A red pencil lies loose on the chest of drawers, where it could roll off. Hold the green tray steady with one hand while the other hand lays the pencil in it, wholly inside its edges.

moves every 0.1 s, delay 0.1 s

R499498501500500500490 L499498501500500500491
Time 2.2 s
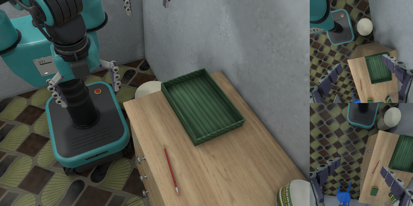C554 R459617339500600500592500538116e378536407 L493615427500600500592500538116e406527484

R504503500499500500500 L505503499
R513510497498501499475 L514510497499500499477
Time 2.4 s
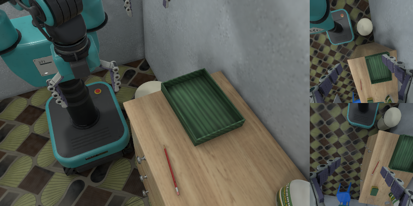C554 R459617339500600500592500538112e378536407 L493615427500600500592500538110e406527484

R527522494497502499500 L529521494498500499500
R540533490495503498482 L544531491497499498481
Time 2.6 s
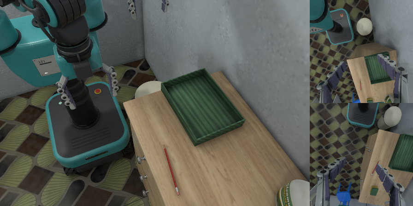C554 R462620338500600499593500538091e381538406 L496618426500600499592500538092e409526481

R550542488494504498500 L555538490496499498500
R555546487493504497479 L561543489495499498482
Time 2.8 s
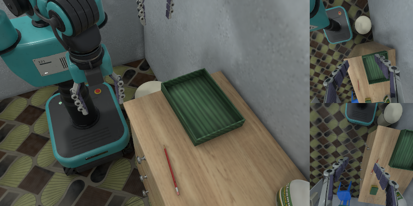C554 R467624337501600497593500536075e383540405 L502622425501600498592500538077e413525479

R557547487493504497500 L562544489495499498500
R557548487492504497479 L562544489495499497482
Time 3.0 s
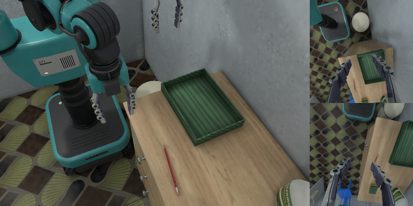C554 R478633334502600492594501534059e392547401 L514631423501600495592501539064e428524470

R557548487492504497500 L562544488496499497500
R556549487492504497486 L563545488496499497488
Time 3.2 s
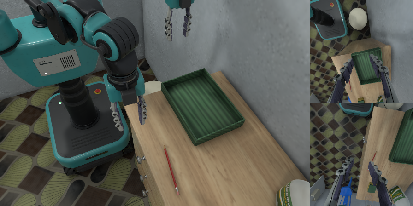C554 R484639332503599489595501532043e396551400 L521636421502600493592501539048e433524467

R554552488493504497500 L562546488496499497500
R550555489493504497500 L561548489495499497500
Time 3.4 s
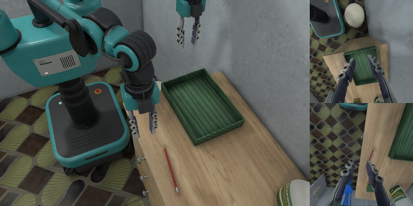C554 R493647330503599485595501530034e402558398 L531643419503600491592501540040e444526463

R543559490493504497500 L556551490495499497500
R535563492493504497500 L549555491495499497500
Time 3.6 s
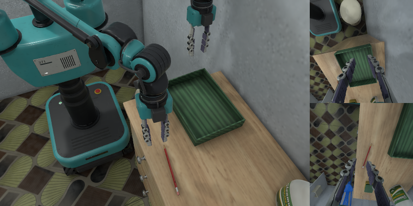C554 R501655328504598482596501528034e408567396 L540651417505599488592500540040e455530459

R524560495494504497500 L537555493
R514554497495503497500 L524550496
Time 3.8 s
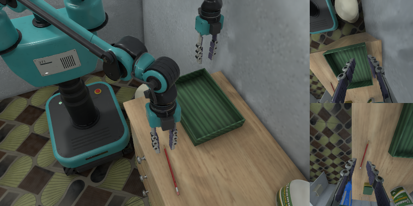C554 R508668327505597478597501525034e415580395 L549661415506599485591501541040e470537454

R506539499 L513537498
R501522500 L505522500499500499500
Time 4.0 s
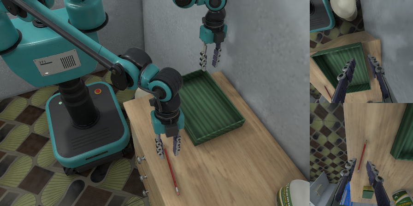C554 R509675326506597475597500524034e416585394 L552669415506599485591500541040e476541452

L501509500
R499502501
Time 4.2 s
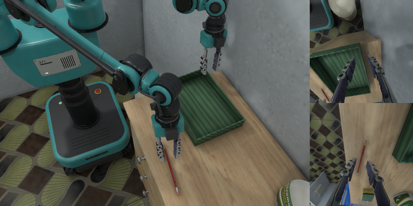C554 R509678326506597475597500524034e417586394 L553671415507599484591500541040e477542452

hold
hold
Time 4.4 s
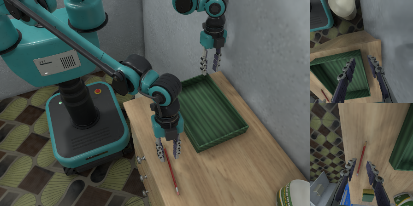C554 R509678326507597475597500524034e417586394 L553672415507598484591500541040e478543452

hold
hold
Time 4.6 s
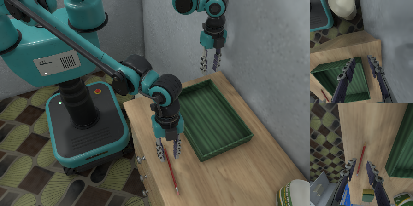C554 R509678326506597475597500524034e417586394 L553672415507598484591500541040e478543452

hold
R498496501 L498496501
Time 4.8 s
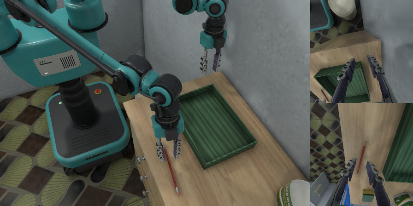C554 R509678326506597475597500524034e417586394 L553672415507598484591500541040e478543452

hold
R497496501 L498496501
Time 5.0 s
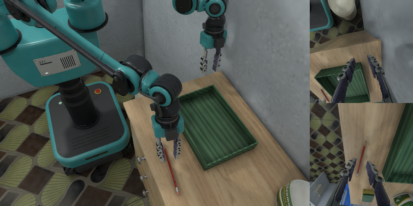C554 R509678327506597475597500524034e417586394 L553671415507598484591500541040e477543452

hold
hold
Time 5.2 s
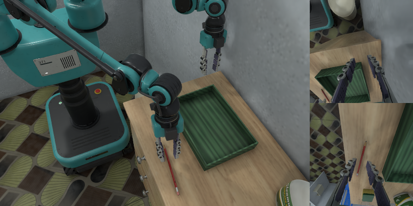C554 R509678327507597475597500524034e417586394 L553671415507598484591500541040e477543452

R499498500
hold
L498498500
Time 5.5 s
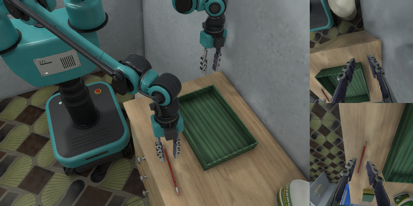C554 R509678327507597475597500524034e417586394 L553671415507598484591500541040e477543452

R499499501495500499500 L500495495
R499500501489500497500 L502491488
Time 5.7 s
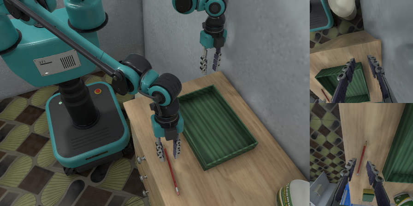C554 R509678326506597475597500524034e417586394 L553671415507598484591500541040e477543452

R499500502487500497500 L506490475
L509492463
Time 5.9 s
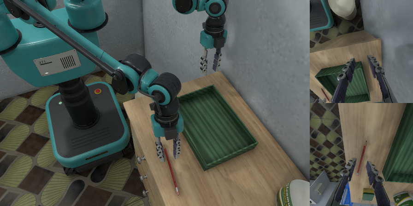C554 R509678326508595469597500524034e417583396 L553670413507599484591500541040e477543451

L512496453
L513499449
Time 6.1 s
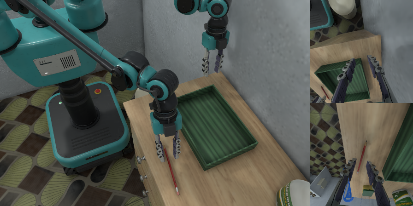C554 R509678327509593464597500524034e417581397 L555669408507599484591500541040e478544448

L511503456
L508507466
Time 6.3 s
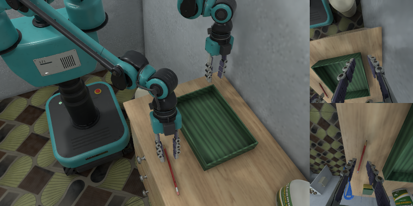C554 R509678327509593464597500524034e417581397 L557669400507599485591500541040e479547445

L504507479
hold
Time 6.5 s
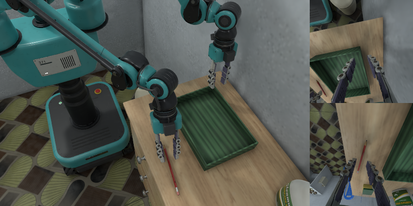C554 R509678327509593464597500524034e417581397 L558671394507599485591500541040e481549442

L500501496
hold
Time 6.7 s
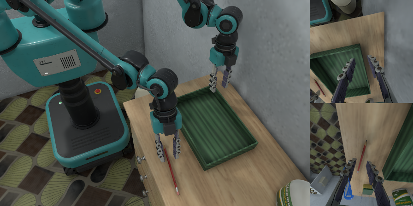C554 R509678327509593464597500524034e417581397 L559672393507599484591500541040e481549442

hold
hold
R499500501 L499500500
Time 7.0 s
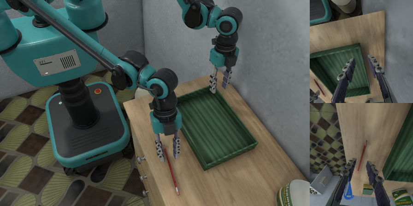C554 R509678327509593464597500524034e417581397 L559672392507599484591500541040e481549442

R499502501 L499502500
R499504501 L499505500
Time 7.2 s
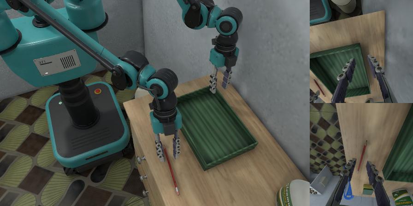C554 R509678327509593464597500524034e417581397 L559672392507598484591500541040e481549442

R499506500 L499506500
R499506500 L499506501
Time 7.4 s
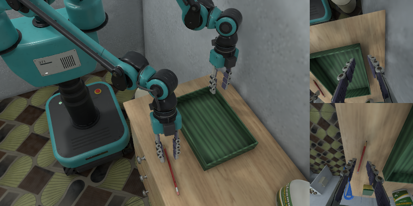C554 R509680327509593464597500524034e417582397 L559673392507598484591500541040e482550441

R499506500 L499506501
R498505501 L499506501
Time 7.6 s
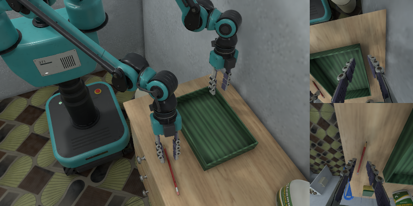C554 R509681327509593464597500524034e417582397 L559674392507598484591500541040e482551441

R498505501 L499506501
R499506501 L499506500
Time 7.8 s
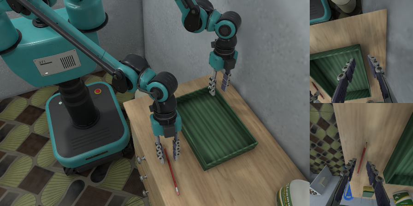C554 R509682327509593463597500524034e417583397 L559676392507598484591500541040e483551441

R499506500 L499506500
R499506500 L499506500
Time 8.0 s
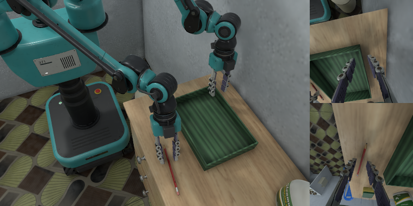C554 R509683327509593463597500524034e417583397 L559677392507598484591500541040e483552441

R499506500 L499506501
R499506501 L499506501
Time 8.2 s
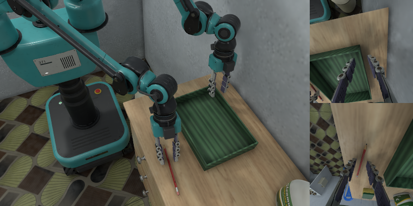C554 R509684327509593463597500524034e418584397 L559678392507598484591500541040e484553440

R499506501 L499505501
R499506501 L499505501
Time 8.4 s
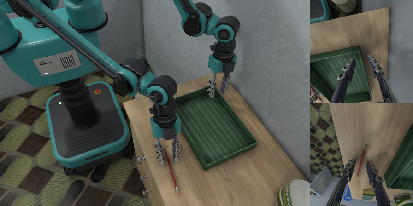C554 R509685327509593464597500524034e418585397 L559679392507598484591500541040e484553440

R499498501 L499498500
L499496500
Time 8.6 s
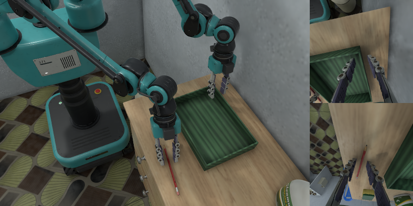C554 R509685327509593463597500524034e418586397 L559680393507598484591500541040e485554440

hold
hold
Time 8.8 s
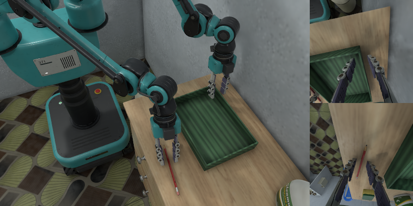C554 R509685327509593463597500524034e418586397 L559680392507598484591500541040e485554440

hold
hold
R499498500500500500490 L499498501500500500460
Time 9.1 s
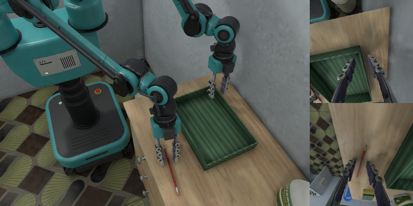C554 R509685327509593463597500524034e418586397 L559680392507598484591500541040e485554440

R499499500500500500490
R498499500500500500466
L499498500
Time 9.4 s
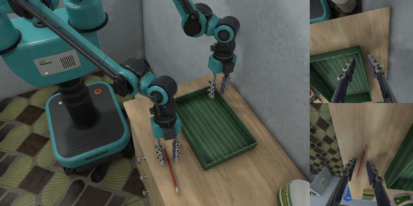C554 R509685327509593464597500524031e418586397 L559680393507599484591500541029e485554440

R498499500
hold
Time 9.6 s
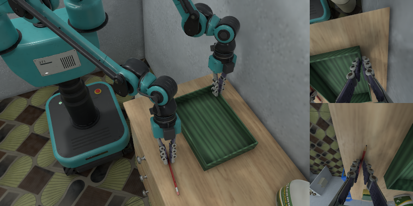C554 R509686327509593464597500524006e418586397 L559680393507599484591500541005e485554440

hold
hold
hold
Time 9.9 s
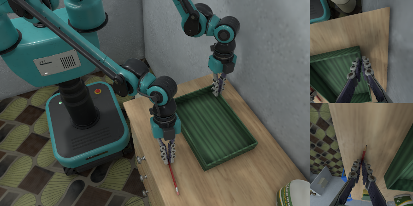C554 R509686327509593464597500524006e418586397 L559680392507599484591500541004e485554440

hold
R500487501
R501474503500498500500
R508459511500493500500
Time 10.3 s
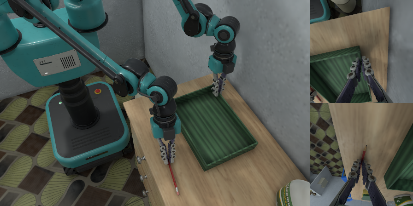C554 R509685327509593464597500524006e418585397 L559680392507599484591500541004e485554440

R517452522500487500500
R529458535500481499500
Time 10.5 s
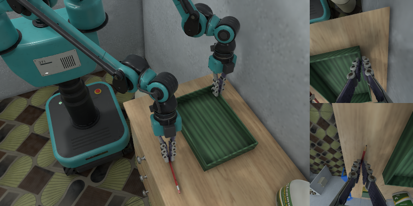C554 R510680327509593464597500525006e417582397 L559680392507599484591500541004e485554440

R539470546500477499500
R545483552500475499500
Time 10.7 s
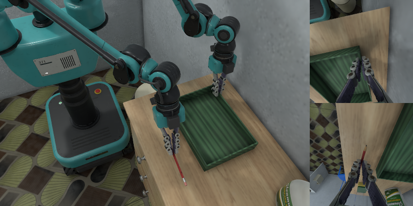C554 R513673332512593465594500533006e417578400 L559680392507599484591500541004e485554440

R549492556500474500500
R549498557500474500500
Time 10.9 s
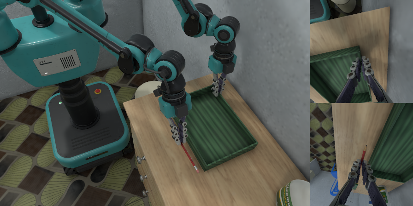C554 R520670339517593467589500545006e418578403 L559680392507599484591500541004e485554440

R548503556500473499500
R543515551500474499500
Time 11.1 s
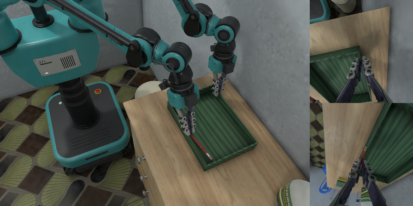C554 R530670350522593470580501560006e421581407 L559680392507599484591500541004e485554440

R536527543500475499500
R525533530500480499500
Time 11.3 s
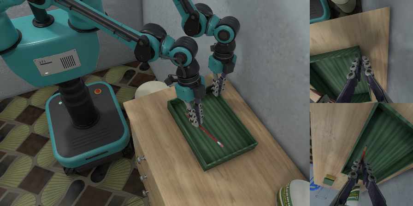C554 R536672357526593473571500570006e424586409 L559680392507599484591500541004e484554440

R514532518500485499500
R505526509
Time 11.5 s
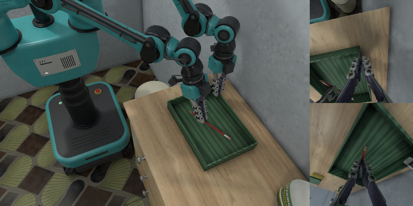C554 R540676361528593475565501576006e425588410 L559680392507599484591500541004e484554440

R501519504
hold
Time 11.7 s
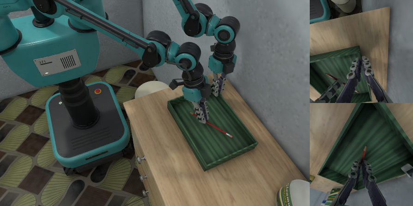C554 R542681363530593477560500580006e425591410 L559680392507599484591500541004e484554440

hold
hold
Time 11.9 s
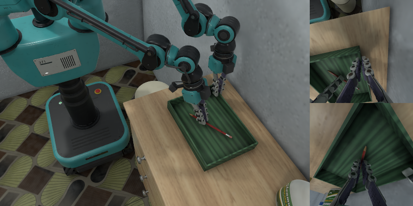C554 R542684363531593478559500581006e426593410 L559680392507599484591500541004e484554440

hold
hold
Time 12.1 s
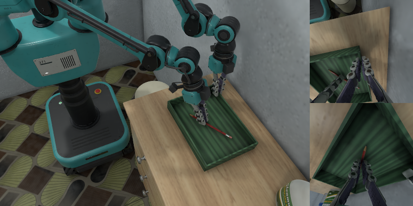C554 R542684363530593478559500581006e426593410 L559680392507599484591500541004e484554440

R499498500500500500522
hold
hold
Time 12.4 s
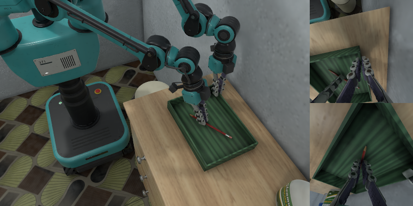C554 R542684363530593478559500581011e426593410 L559680392507599484591500541004e484554440

hold
hold
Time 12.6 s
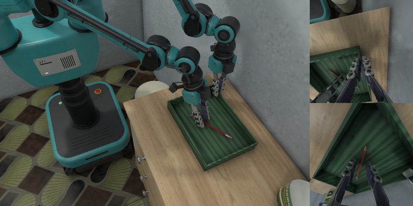C554 R542684363530593478559500581028e426594410 L559680392507599484591500541004e485554440

hold
R498493500
R498484500
R498468500
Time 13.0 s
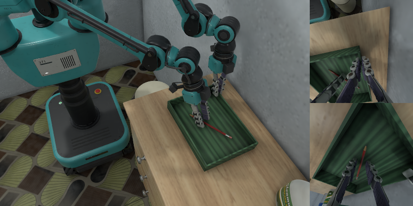C554 R542684363530593478559500581028e426593410 L559680392507599484591500541004e485554440

R498453501
R495442502500500500504 L499498501500500500528
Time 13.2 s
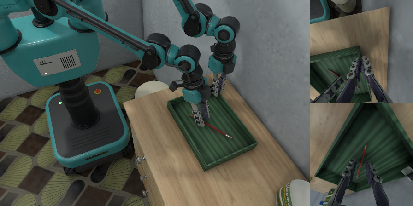C554 R542679363530593478559500581028e425589410 L559680392507599484591500541004e484554440

R488436505
R477439509500500500518
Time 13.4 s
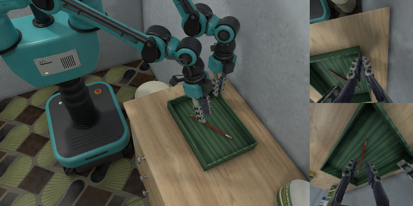C554 R542673363530593478559500581028e424587410 L559680392507599484591500541006e485554440

R464446514
R458456516500500500516 L498491500
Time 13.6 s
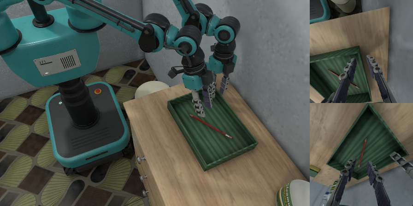C554 R539664364530593478559500581043e421579411 L559680392507599484591500541034e485554440

R458466515 L499479500
R467476512 L497462501
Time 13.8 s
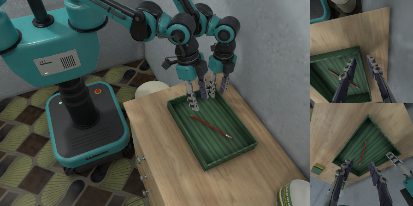C554 R534656366530593478559500581058e417568413 L559679393507599484591500541034e484554440

R478486508 L493446504
L483438510500500499511
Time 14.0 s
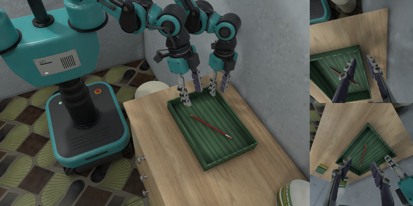C554 R527652369531593478559500581059e411559415 L559673392507599484591500541034e481549442

L470439518
L461447523500500499526
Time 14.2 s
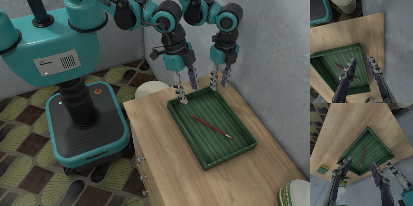C554 R526651369530593478559500581059e410558415 L557667393507599484591500541034e478546443

L458458524
L465471520
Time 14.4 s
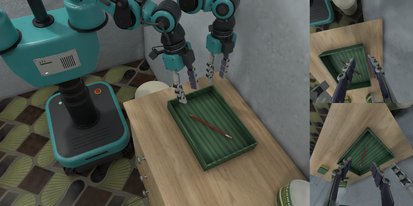C554 R525651369530593478559500581059e410558415 L552658396507599484591500541050e471540447

L477483513
hold
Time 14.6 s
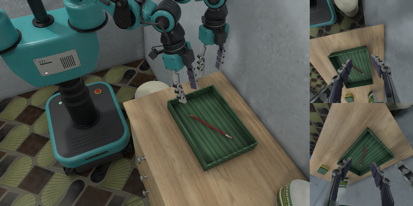C554 R525651370530593478559500581059e410558415 L546653400508598484591499541060e464535451

hold
hold
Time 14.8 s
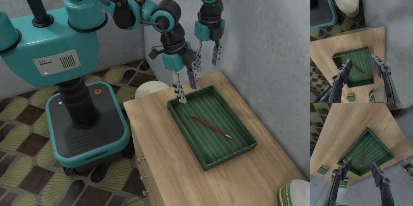C554 R525651370530593478559500581059e410558415 L544651401508598484591499541060e462534452

hold
hold
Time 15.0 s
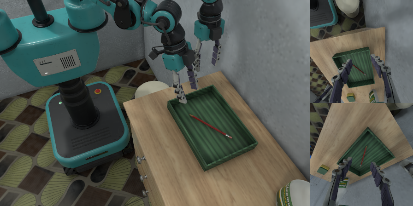C554 R525651369530593478559500581059e410558415 L544651401507599484591500541060e462534452

hold
hold
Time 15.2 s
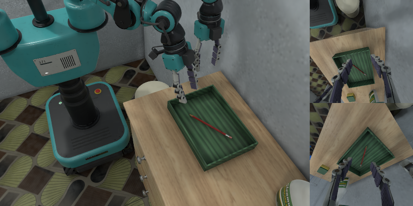C554 R525651369530593478559500581059e410558415 L544651401507599484591500541060e462534452

hold
hold
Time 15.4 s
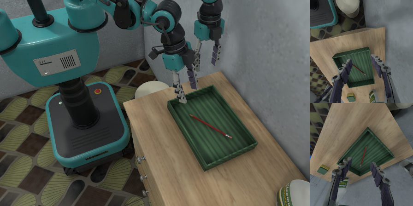C554 R525651369530593478559500581059e410558415 L544651401507599484591500541060e462534452

hold
hold
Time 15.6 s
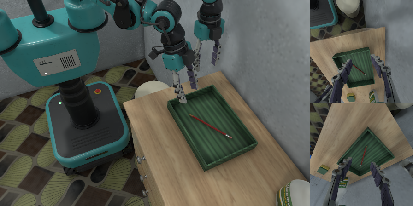C554 R525651369530593478559500581059e410558415 L544651401507599484591500541060e462534452

done
